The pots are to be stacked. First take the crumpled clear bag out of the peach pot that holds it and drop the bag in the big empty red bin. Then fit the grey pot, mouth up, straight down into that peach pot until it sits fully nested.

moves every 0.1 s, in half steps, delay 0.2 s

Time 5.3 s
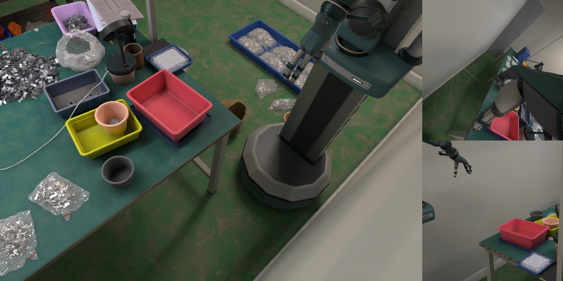C556 R572633398501600499426500432096t515488623i521606624m504606625e652553478

hold
Rm500498500
Ri498500500m500481499
Ri496500500m500456485
Ri495500500m501444462
Ri496500500m502457456
Rm502480467
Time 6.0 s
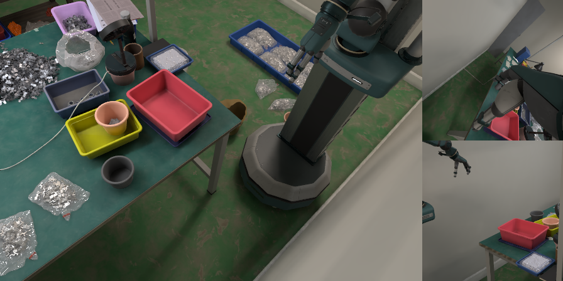C556 R572633398501600499426500432087t515488623i519605624m504575619e652553478

hold
Rm501498493
Rt500501500i500499500m500500495
R493500501500502500500
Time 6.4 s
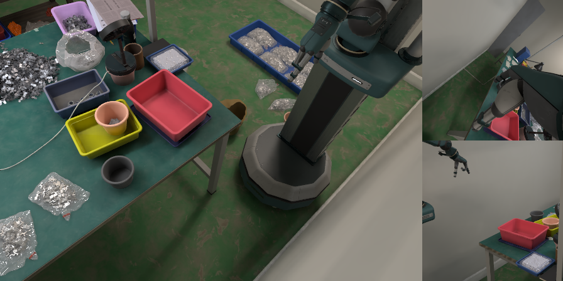C556 R572633398501600499426500432072t515488623i516605624m506544579e652553478

R486500503497506500500t500503501i500497501
R469502506493514499500i500499501
R449504512491524497500t500503501i500497501
R434506516489530497500t500504501i499496501
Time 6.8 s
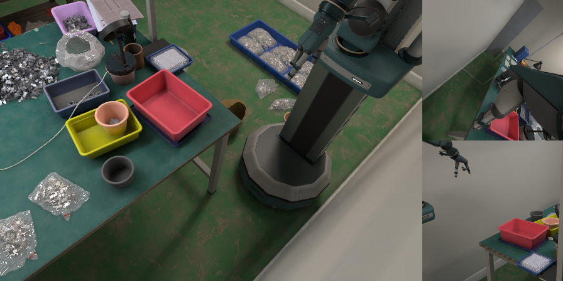C556 R570633398501600498424499435069t515489623i516603624m506544574e651553478

R425506519487532499500t500502500i500498500
R420506522486534500500t500505500i500499499
R417506522483534500500t500505500i500500499
R411506522483534500500t500505500i500501499
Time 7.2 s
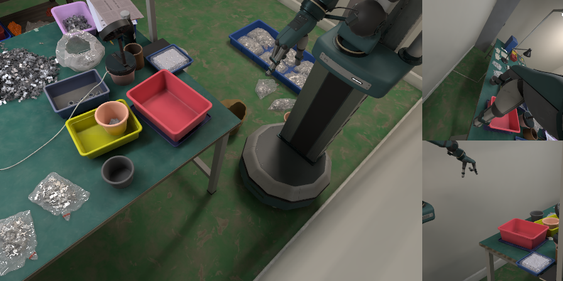C556 R556634401502599489412496453062t515493624i515597626m506544574e647552472

R410506523483534500500t500505500i500502498
R408506525482534502500t500505500i500497498
R407508526482532502500t500506500i500503499
R404508526482532502500i500509499
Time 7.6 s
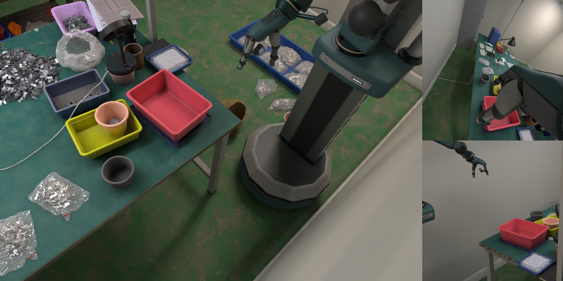C556 R538636404499597477403493477054t515500624i515594627m506544574e638551466

R401508526480532503500t500506500
R400508527480532503500t500501500i500499500
R400508527477530503500t500510500i500485502m500500498
R396510526479528504500t500505500i500494500m500499500
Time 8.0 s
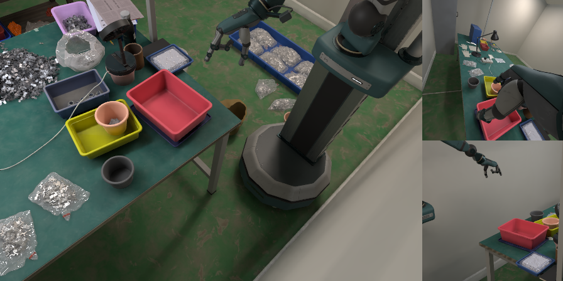C556 R518637408492593464400491501052t515506624i515602625m506544574e626553461

R393512526483526506500t500510500i500491499m500500501
R393514526486520506500t500503500i500494499m500500501
R393516526490516507500i500490500
R393516526494512509500t500502500i500488500
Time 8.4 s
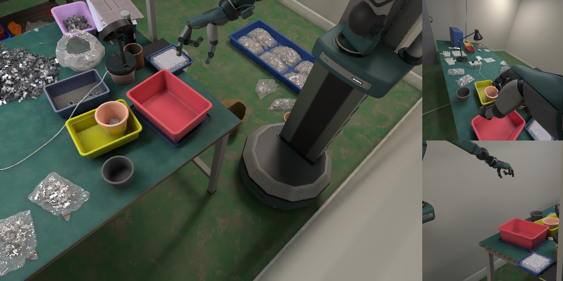C556 R496639412482587455403491521038t515514625i515589626m506543574e611557457

R391518525496510510500i500489500
R391518525496510510500i500495500
R393518523496510510500t500503500i500495500
R391518525496508510500t500503500
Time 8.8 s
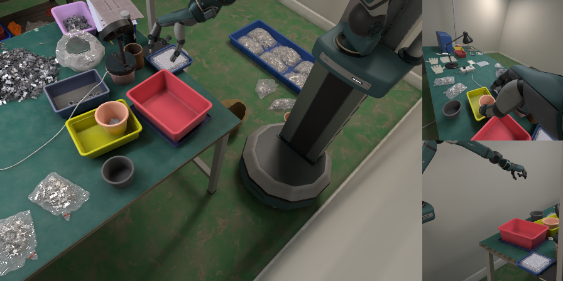C556 R473643416474584453405488530029t515516625i515576626m506544574e594565455

R391518525496508510500t500504500i500496500
R391518525496508510500t500502500
R393518523496508510500t500507499i500492499m500500499
R398518523497506509500t500503500i500499500m500500501
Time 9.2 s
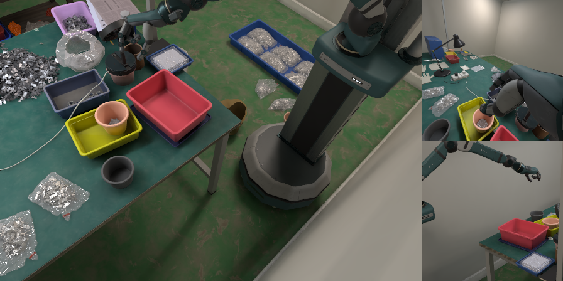C556 R450647421466581452408483536024t515519625i516572626m506544574e578579454

R405518522497506509500t500506499i500493499m500500499
R424512517497504509500t499500500i500502500m500500501
R448508513497504506500
R472502509499502504500t500499500
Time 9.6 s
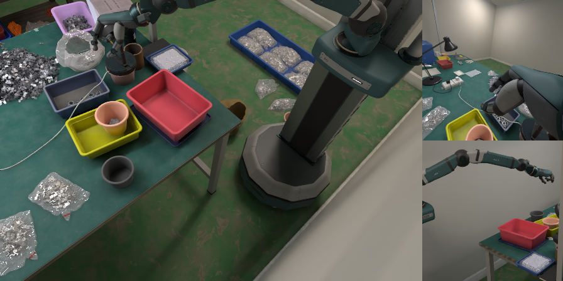C556 R429651425461579452411480541016t516524624i516568625m506543574e564599455

hold
R499500501
hold
hold
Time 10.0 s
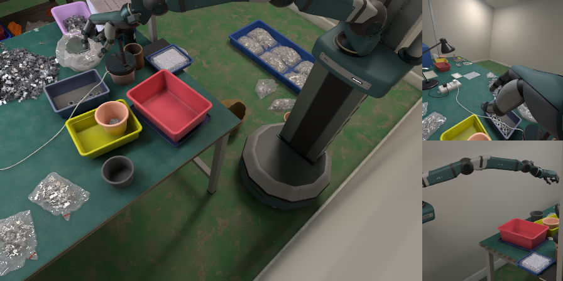C556 R424651426459578452412478542018t515524624i516570625m506543575e559611455

R500502500
R500510500e500512500
R500522500e500524500
R500532500e500534500
R500540500e500540500
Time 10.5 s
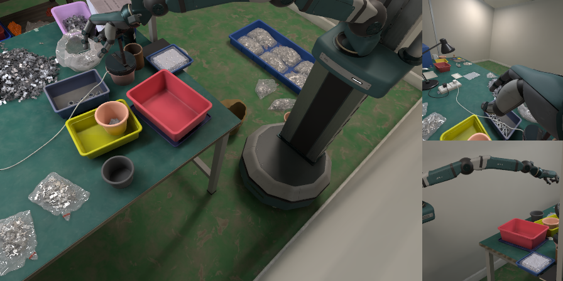C556 R424651426458577452412478542018t515524624i516570625m506543575e559611455

R500550500e500546500
R500554500e499546499
R500552500e500544500
R500544500e500544500
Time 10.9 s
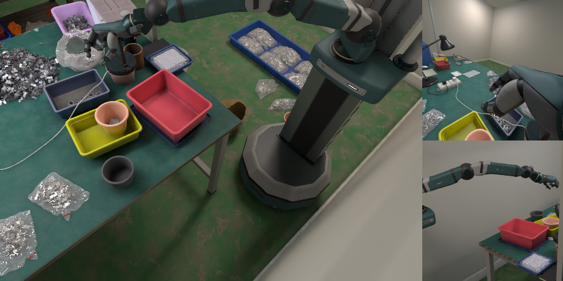C556 R424661426458577452412478542018t515524624i516570625m506543575e559620455

R500542500e500544500
R500542500e500544500
R500540500e500542500
R500540500e500542500
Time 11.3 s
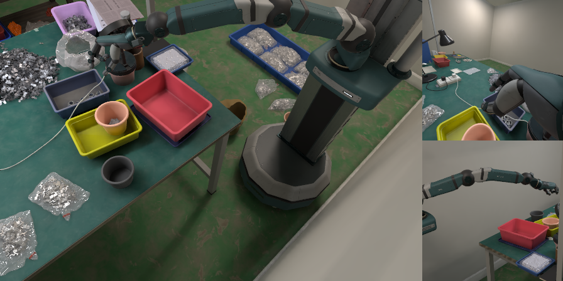C556 R424671426458577452412478542018t515524624i516570625m506543575e559629455

R500540500e500540500
R500540500e500540500
R500540500e500540500
R500538500e500540500
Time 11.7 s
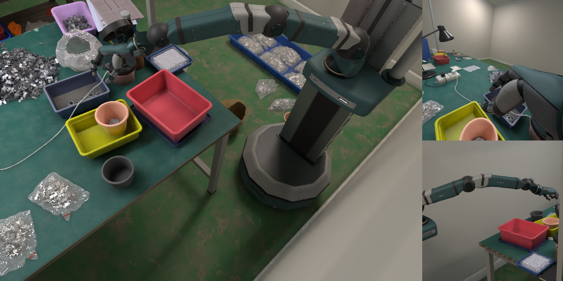C556 R424680426458577452412478542018t515524624i516570625m506543575e559638455

R500540500e500538500
R500538500e500536500
R500534500e500536500
R500534500e500536500
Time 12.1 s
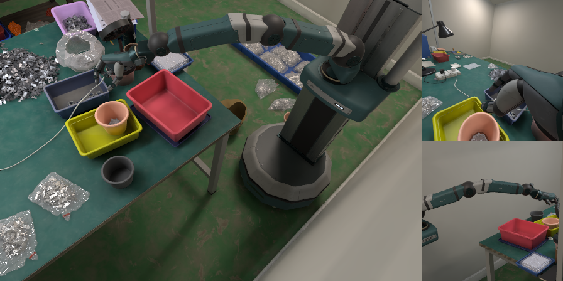C556 R424688426458577452412478542018t515524624i516570625m506543575e559647455

R500534500e500536500
R500536500e500536500
R500536500e500536500
R500534500e500534500
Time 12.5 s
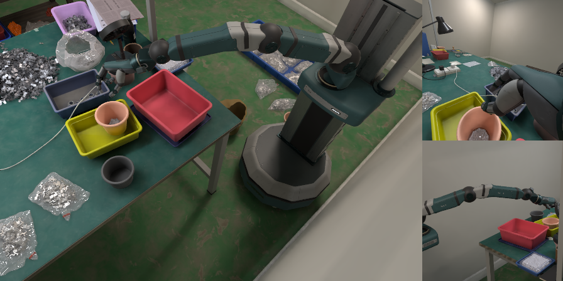C556 R424696426458577452412478542018t515524624i516570625m506543575e559654455

R500530500e500532500
R500526500e501532501
R500516500e503526500
Re503514500
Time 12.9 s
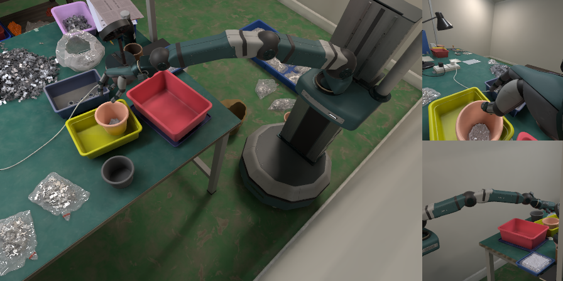C556 R424703426458577452412478542018t515524624i516570625m506543575e559662455

hold
hold
hold
hold
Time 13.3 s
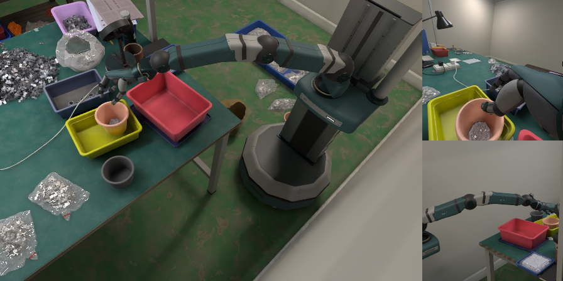C556 R424705426458577452412478542018t515524624i516570625m506543575e559665455

R500508497
R500518494503498500500
R497534489507494501500
R496546484508492500500
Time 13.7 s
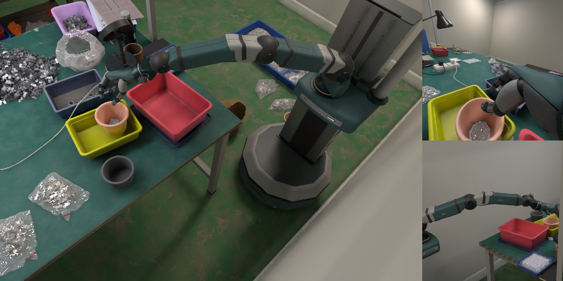C556 R424706425458577452412478541018t515524624i516570625m506543575e559665455

R496556484508494500500
R497556489507494499500
R501550493504496496500
R504544496501498496500
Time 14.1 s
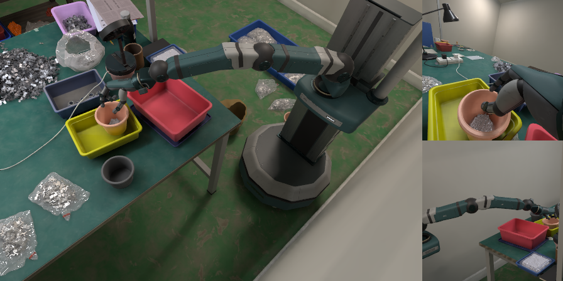C556 R423716423461580455410476536018t515524624i516570625m506543575e557672453

R511530497501500493500
R517520497503500489500
R518508496503500486500
R521502496503500483500
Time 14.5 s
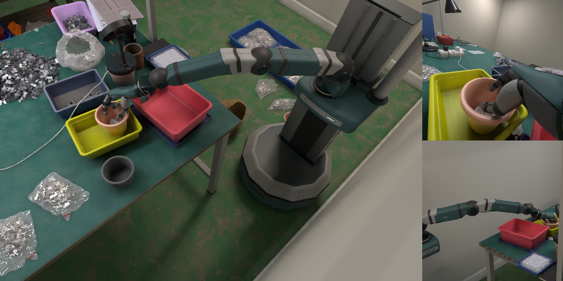C556 R425724422465583456408479534018t515524624i516570625m506543575e556677453

R521498496503498483500
R520496497504498484500
R516500498503500489500
R510500499501500493500
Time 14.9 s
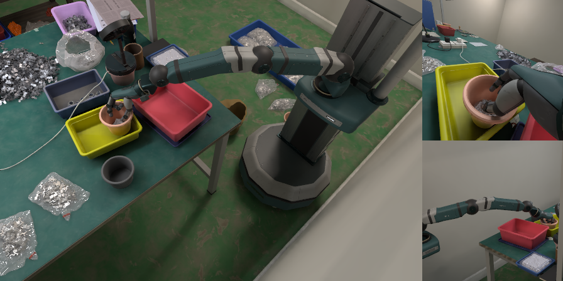C556 R429725421474587458407488534018t515524624i516570625m506543575e557675452

hold
hold
hold
R500504500
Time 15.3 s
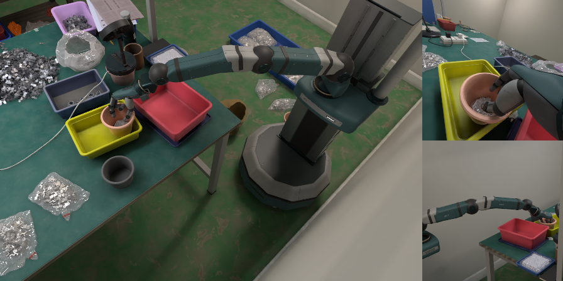C556 R431725421479589459406493533018t515524624i516570625m506543575e557674452

R499508499
R497514497499502499500
R497522494t500499501
R496524493497502500500
R494522494497502500500t499504500i499496500
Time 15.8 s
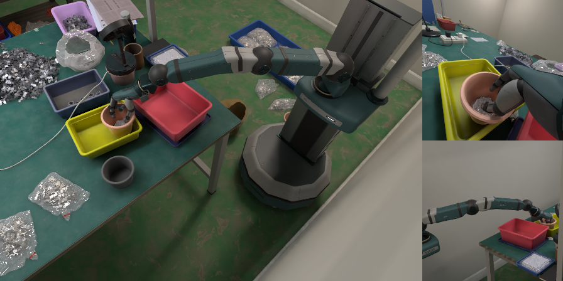C556 R431726421479588458406494533018t516524624i516570625m506543575e557676452

R496516496497502500500t499506500
R497516497i500496500
Rt500505500i500495500
Rt500504500i500495500
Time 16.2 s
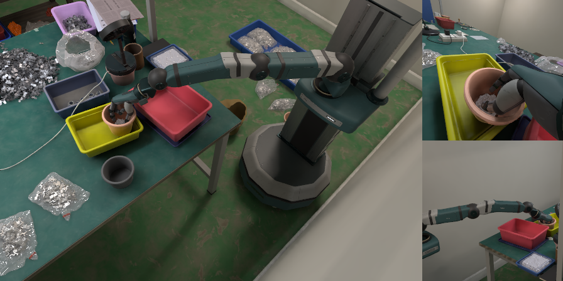C556 R430730420480588457406495535014t515527624i515568625m506543574e556682451

Rt500504500i500495500
Rt500504500i501495500
R500500500t500505500i501494500
Rt500505500i501494500
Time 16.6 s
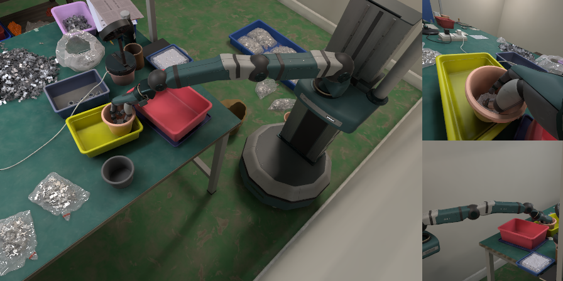C556 R430732419479588457406495535006t515532625i515563626m506543575e556684451

Rt499505500i500494500
Rt499505500i500494500
Rt500506499i501493499
Rt500507500i501492499
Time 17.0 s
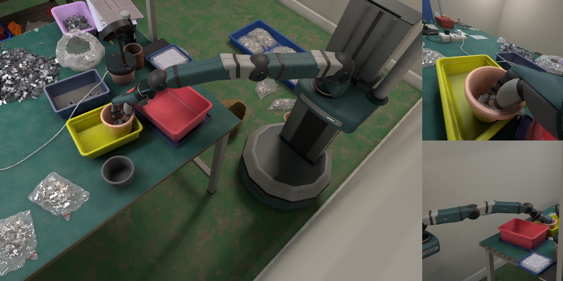C556 R430732420479588457406495535000t516537625i516558626m506543575e556683451

Rt500507499i501492498
Rt500505499i501495499
Rt500510497i502490497m500500498
R501496499t500514495i502487496m500500497
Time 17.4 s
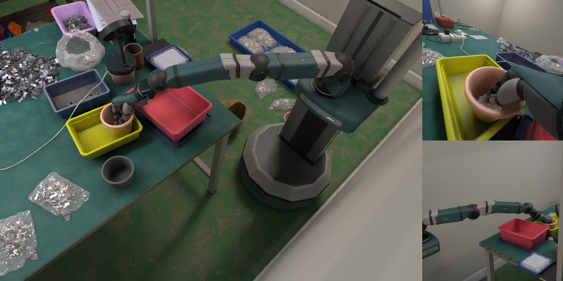C556 R430732420479588457406495535000t515539626i516555626m506543575e556683451

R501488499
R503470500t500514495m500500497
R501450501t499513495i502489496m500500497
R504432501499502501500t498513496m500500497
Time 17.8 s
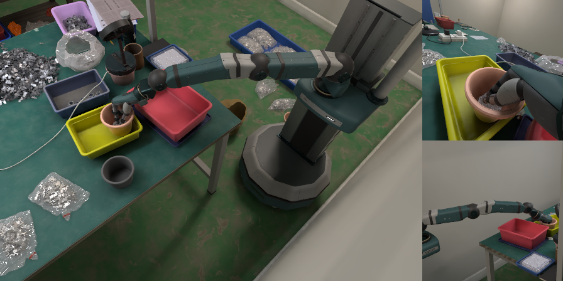C556 R430730419479588457406495535000t517537626i516553626m506543572e556682451

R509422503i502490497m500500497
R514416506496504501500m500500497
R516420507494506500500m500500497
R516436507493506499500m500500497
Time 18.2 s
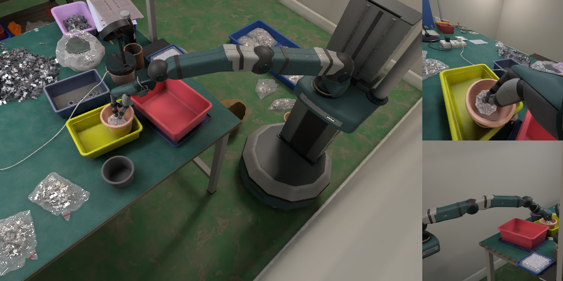C556 R431717420478587456407495535000t518537626i516553626m506544569e557672452

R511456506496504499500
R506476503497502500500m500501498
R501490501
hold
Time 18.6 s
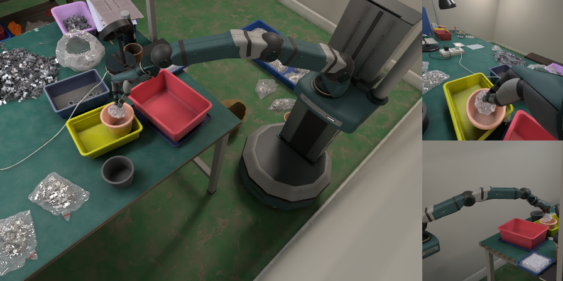C556 R434704421476585453408496539000t519539626i517554626m506544565e561660453

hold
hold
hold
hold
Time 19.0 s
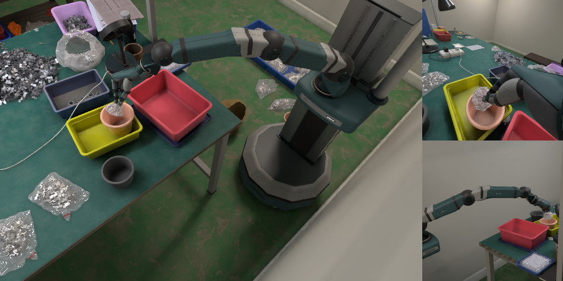C556 R434702421476585453408496540000t519539626i517554626m506545564e561659453

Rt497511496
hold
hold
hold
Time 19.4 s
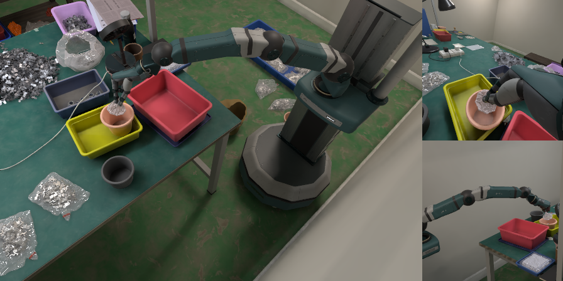C556 R434702421476585453408496540000t519538626i517554626m506545564e561659453

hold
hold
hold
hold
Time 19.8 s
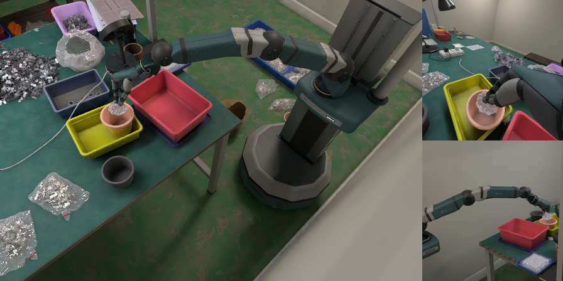C556 R434702421476585453408496540000t518538626i517553626m506545564e561659453

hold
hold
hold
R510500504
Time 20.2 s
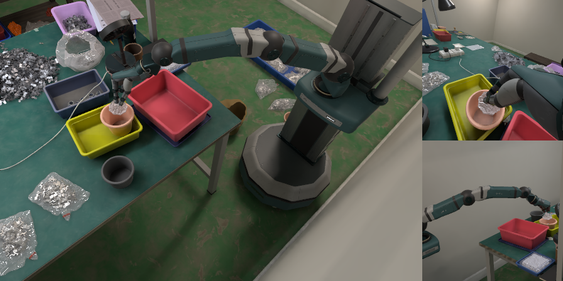C556 R434702421476585453408496540000t515538626i517553626m506545564e561659453

R524500510500502497500
R547498521
R565500528500502497500
R582500533501502496500
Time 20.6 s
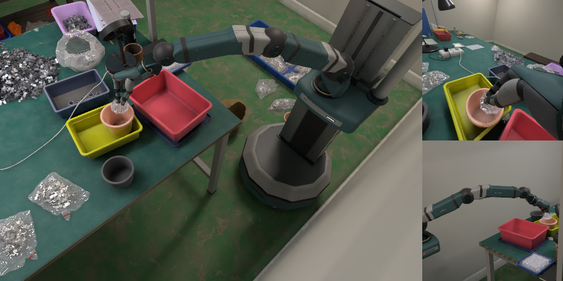C556 R436703422477585453408497540000t514537625i517553626m506545564e563655453

R586502535501502496500
R586508535501502496500
R581516532501502493500
R569528529500502494500
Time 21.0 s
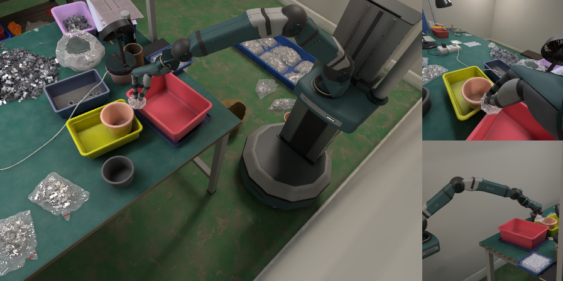C556 R452703429477586454409498542000t514538625i517553626m506545564e576635457

R560542525500502497500
R548550520500502497500
R538550515i501492497
R527540510t503508498i500497499m500499503
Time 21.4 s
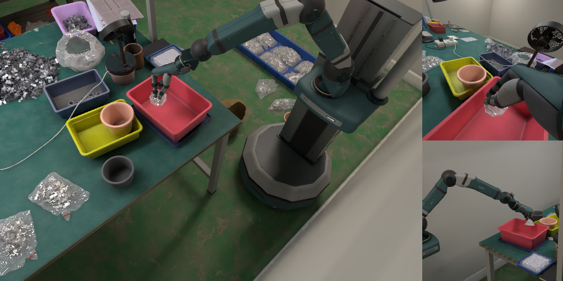C556 R467708435477586455410500544000t513537626i517552626m506545564e585626460

R518524507t502498499i498507500m500499507
R509510506500500500500t502490499i498513500m500499509
Rt502489499i498515499m500500507
R500502500m500500504
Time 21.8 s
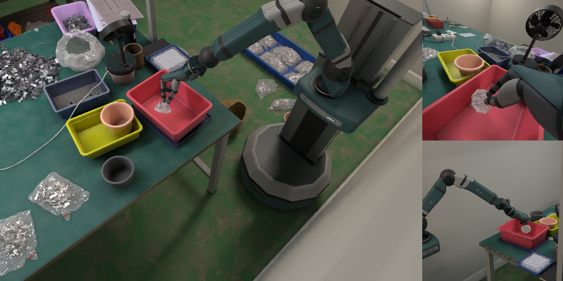C556 R474717437478587455411500545000t513537625i517553626m506544567e586625460

Ri500505500
R500500500
hold
hold
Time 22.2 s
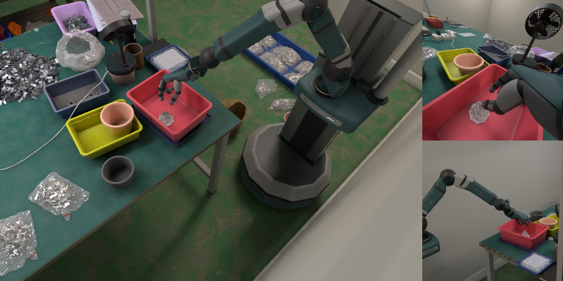C556 R474717438478587455411500545013t515527624i515567625m506543574e586625460

R497494494
R493488484500498500500
R487478468500494500500
R480468449500492500500
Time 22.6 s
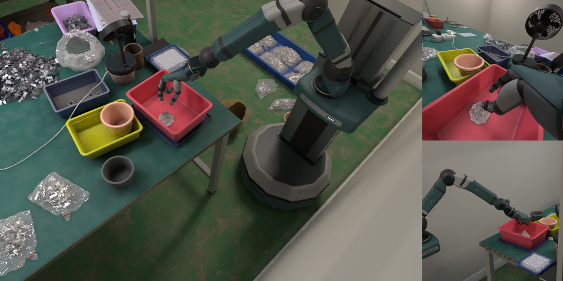C556 R474716437478586455410500544014t515526624i516567626m506543574e586625460

R471466429500490500500
R466474415500488500500
R461484403500486500500
R458494394500486500500
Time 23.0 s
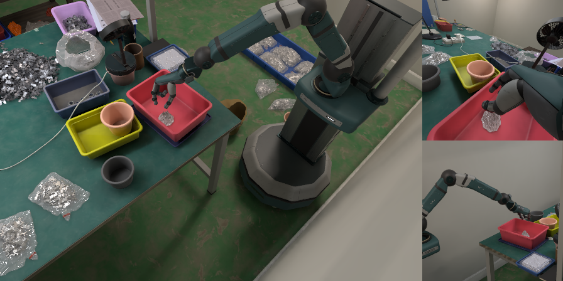C556 R470711427480587454408500540014t515526624i516567626m506543574e585626457

R457500393499486501500
R458502394499486501500
R460506398500488503500
R463510404499488504500
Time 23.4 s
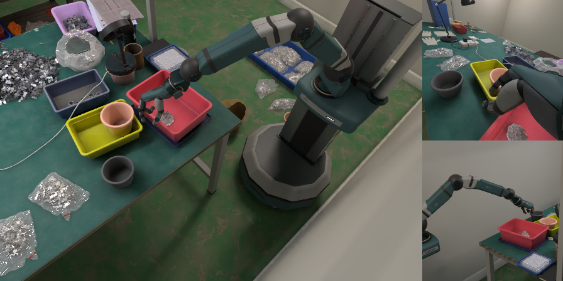C556 R460709403486587452404501529014t515526624i516567626m506543574e577635449

R466514413497490506500
R470514422496492507500
R476512439497494506500
R484510459499496504500
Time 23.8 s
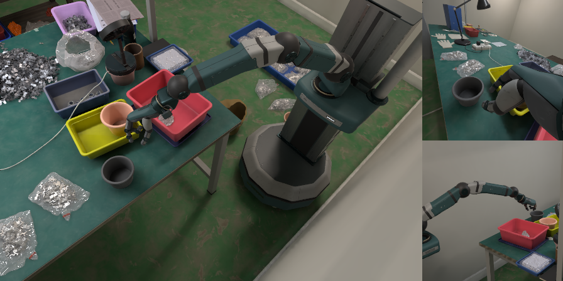C556 R453711384489586451402499521014t515526624i516567626m506543574e569650440

R493504479
R497502492499500501500
R499500499
hold
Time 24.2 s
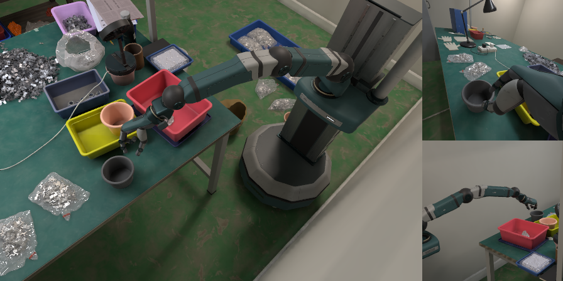C556 R450713376488586450402497518014t515526624i516567626m506543574e566661436

hold
R501502496
R500508489500498500500
R500518475500496500500
R503530460500494500500
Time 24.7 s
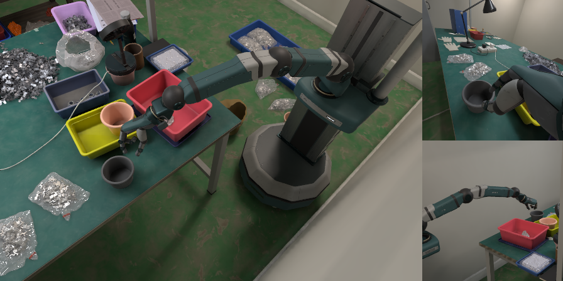C556 R450713376488585449402497518014t515526624i516567626m506543574e566661435

R503536458499494501500
R501540462499496501500
R500538475
R500536486500498500500t500502500i499497500
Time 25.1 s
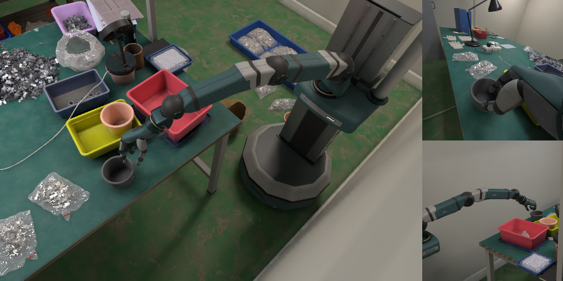C556 R450719369489585449401497515014t515526624i516567626m506543574e565669432

R500526494t500505500i500494500
R501518499
R501508499t500504500i501494500
Rt500504500i501494500
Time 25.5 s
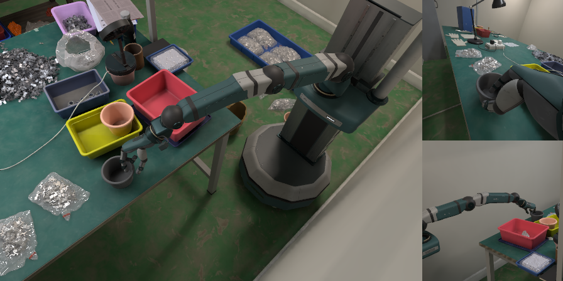C556 R450726366490585449401496513011t515528624i515565626m506543574e564677430

R500500500i500494500
Rt500504500i500494500
Rt500504500i501493499
Rt500505498i501493497
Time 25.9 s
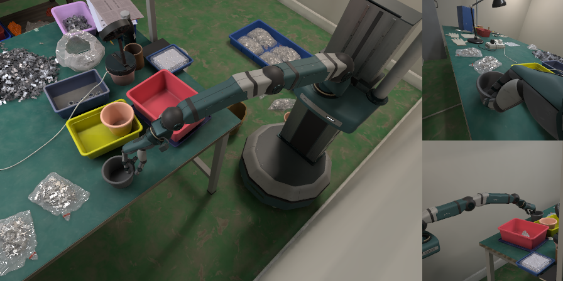C556 R450727365490585449401496513003t515533624i516558626m506543574e564677430

Rt502515495i503484493m500500497
Rt503524490i505477489
Rt503525489i505476488m500500497
Rt503525490i505476488m500500497
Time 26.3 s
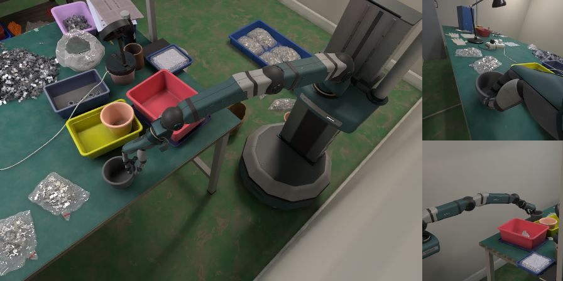C556 R450727365490585449401496513000t515534624i516555625m506543574e564677430

Rm500500497
R500494500t503524490m500500497
R500486500m500500497
R500468503
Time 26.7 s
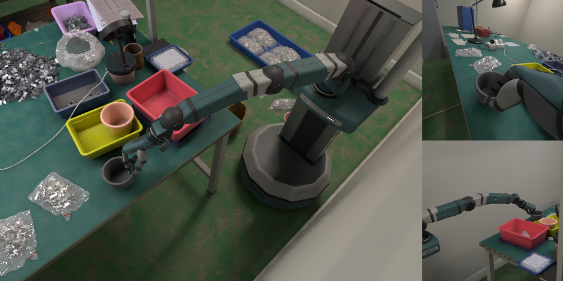C556 R450727365490585449401496513000t515535624i516555625m506544569e564677430

R499448507m500500497
R499430516499502501500
R497418523m500500497
R495414537500504503500
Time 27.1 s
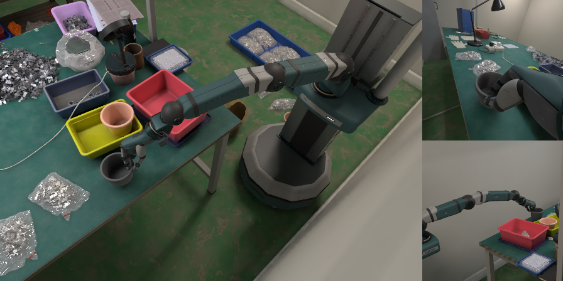C556 R450721366490585449401496514000t515535624i516555625m506544567e564674431

R492422554501506501500
R489438571500508500500m500501499
R488456581500510500500
R486476591501512501500
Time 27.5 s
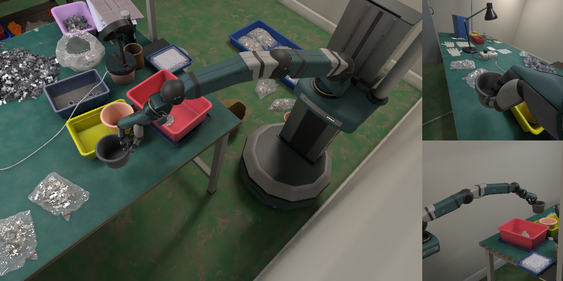C556 R449702376486585449402495518000t515536624i516555625m506544564e566663434

R485488595503512500500
R485496598501512499500
R484502599500514500500
R485504595500514500500
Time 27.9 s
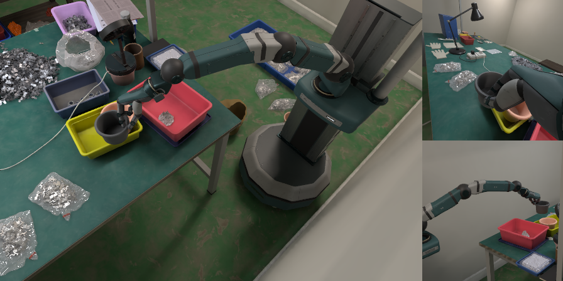C556 R446697392482585451403494525000t515536624i516555625m506545563e567652442

R486504588500512500500
R489502568500510500500
R493502547
R497500525501502499500
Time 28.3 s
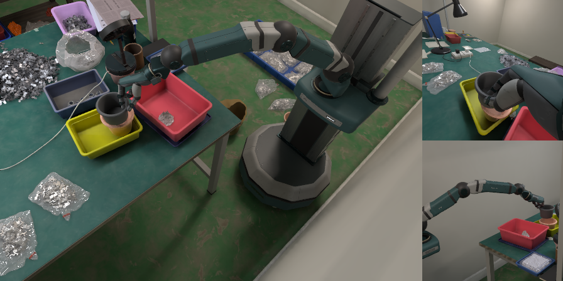C556 R443698411478585452406494534000t515536624i516555625m506545563e568647450

R499500513
R499500504500500500500
hold
hold
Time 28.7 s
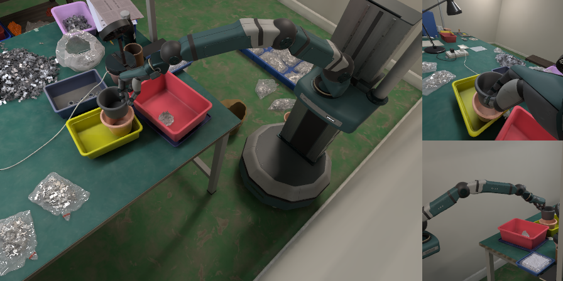C556 R442698418477585453407495537000t515536624i516555625m507545563e568647452

R500504500
R500510500497502500500
R499520499
R499530499497502500500
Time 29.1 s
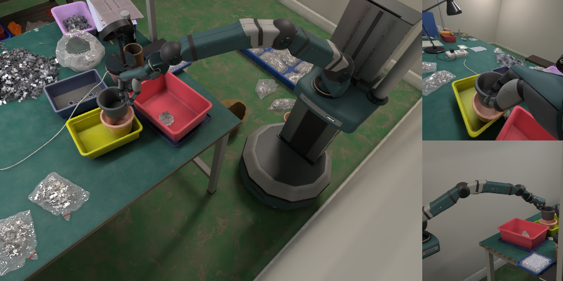C556 R441699418477585453407495537000t515536624i516555625m506545563e568647452

R499540499497502500500
R500544500499502499500
R500544500
R500542500
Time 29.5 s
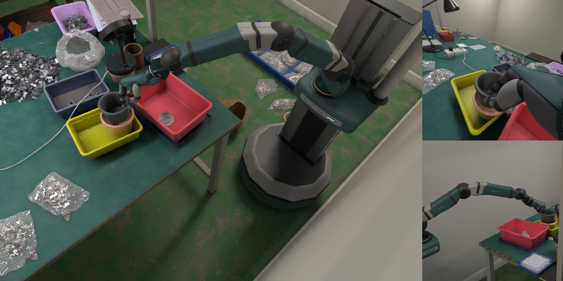C556 R441706418476584452408496539000t515536624i516555625m507545563e567648452

R500534500
R500526500
R500520500
R500516500
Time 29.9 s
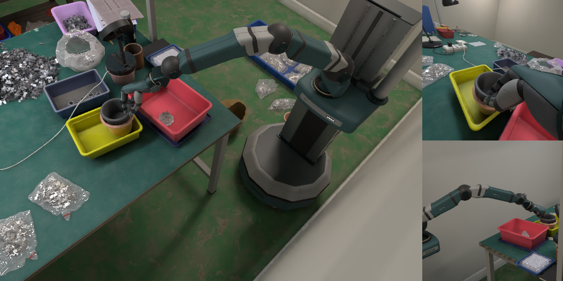C556 R441714417476584452408496539000t515536624i516555625m507545563e565651452

R500512500
R500506500
hold
R500502500
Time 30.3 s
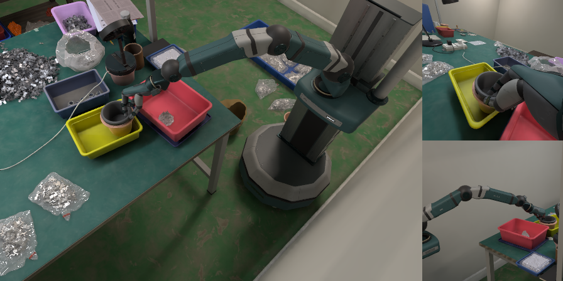C556 R441717417476584452408496539000t515535624i516555625m506545563e565652452

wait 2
Rt502516494i503484493
Rt501504499i501496499
Rt500498500i500502500
Rt500497500i499504500
Rt500494500i499508500m500500501
Rt500492500i499510499m500500502
Rt500495500i499508500m500499507
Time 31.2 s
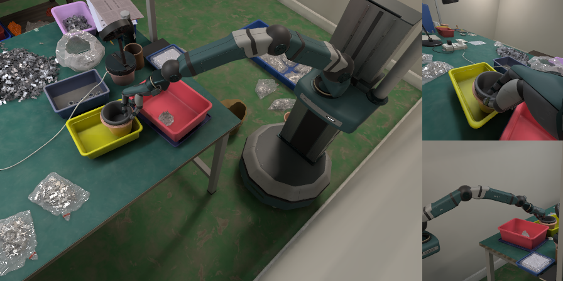C556 R441717417476584452408496539003t515533624i516557625m507545563e565652452

Rt500498500i500504500m500499504
R500496500m500497505
R500490500m500499504
R501480501t500498500i500502500
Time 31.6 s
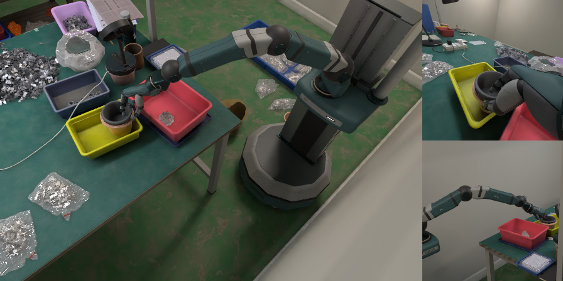C556 R441717417476584452408496539013t515527624i515566625m507544567e565652452

R510466504m500500502
R523454506501498501500t500492500i500507500m500501502
R541442510506494503500
R558440512509492503500t500492500i500508500
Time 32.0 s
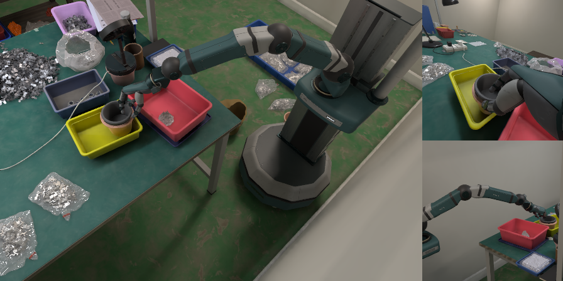C556 R442713418476584452408496539014t515526624i516568625m507542572e566650452

R565442514509492503500t500493500i500507500m500501501
R561450512510492501500t500493500i500507500
R544464510507494501500
R528480505506496500500
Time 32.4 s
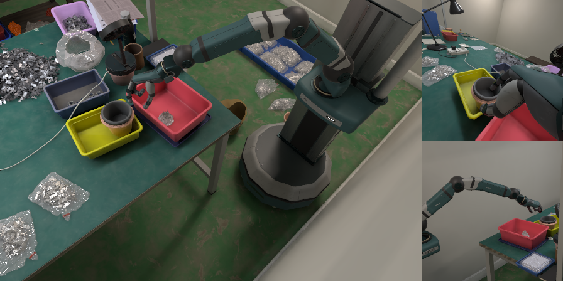C556 R453701420476586455406492534027t515517624i516576625m507543573e576635454

R513492501
hold
hold
hold
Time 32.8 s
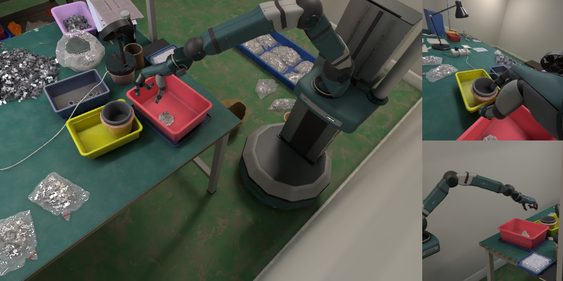C556 R460696422476587458405489531034t515513624i516581625m507544574e582628455

hold
hold
hold
hold
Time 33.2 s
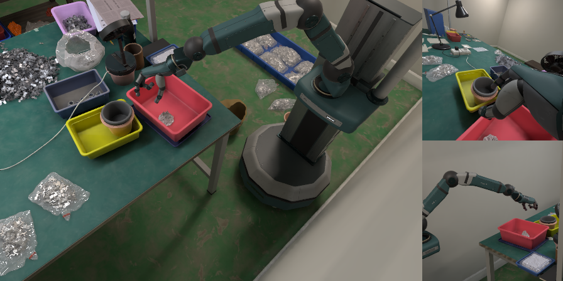C556 R459696422477588458405490531035t515513624i516581625m507544574e582628455

hold
hold
hold
hold
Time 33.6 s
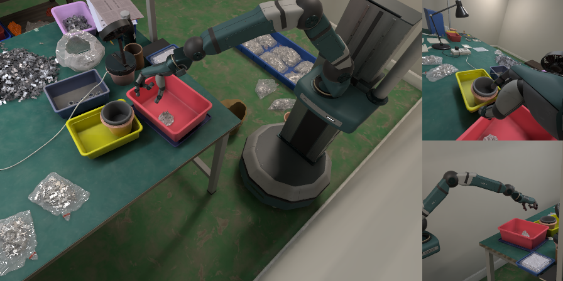C556 R459696422477588458405490531035t515513624i516581625m507544574e582628455

done
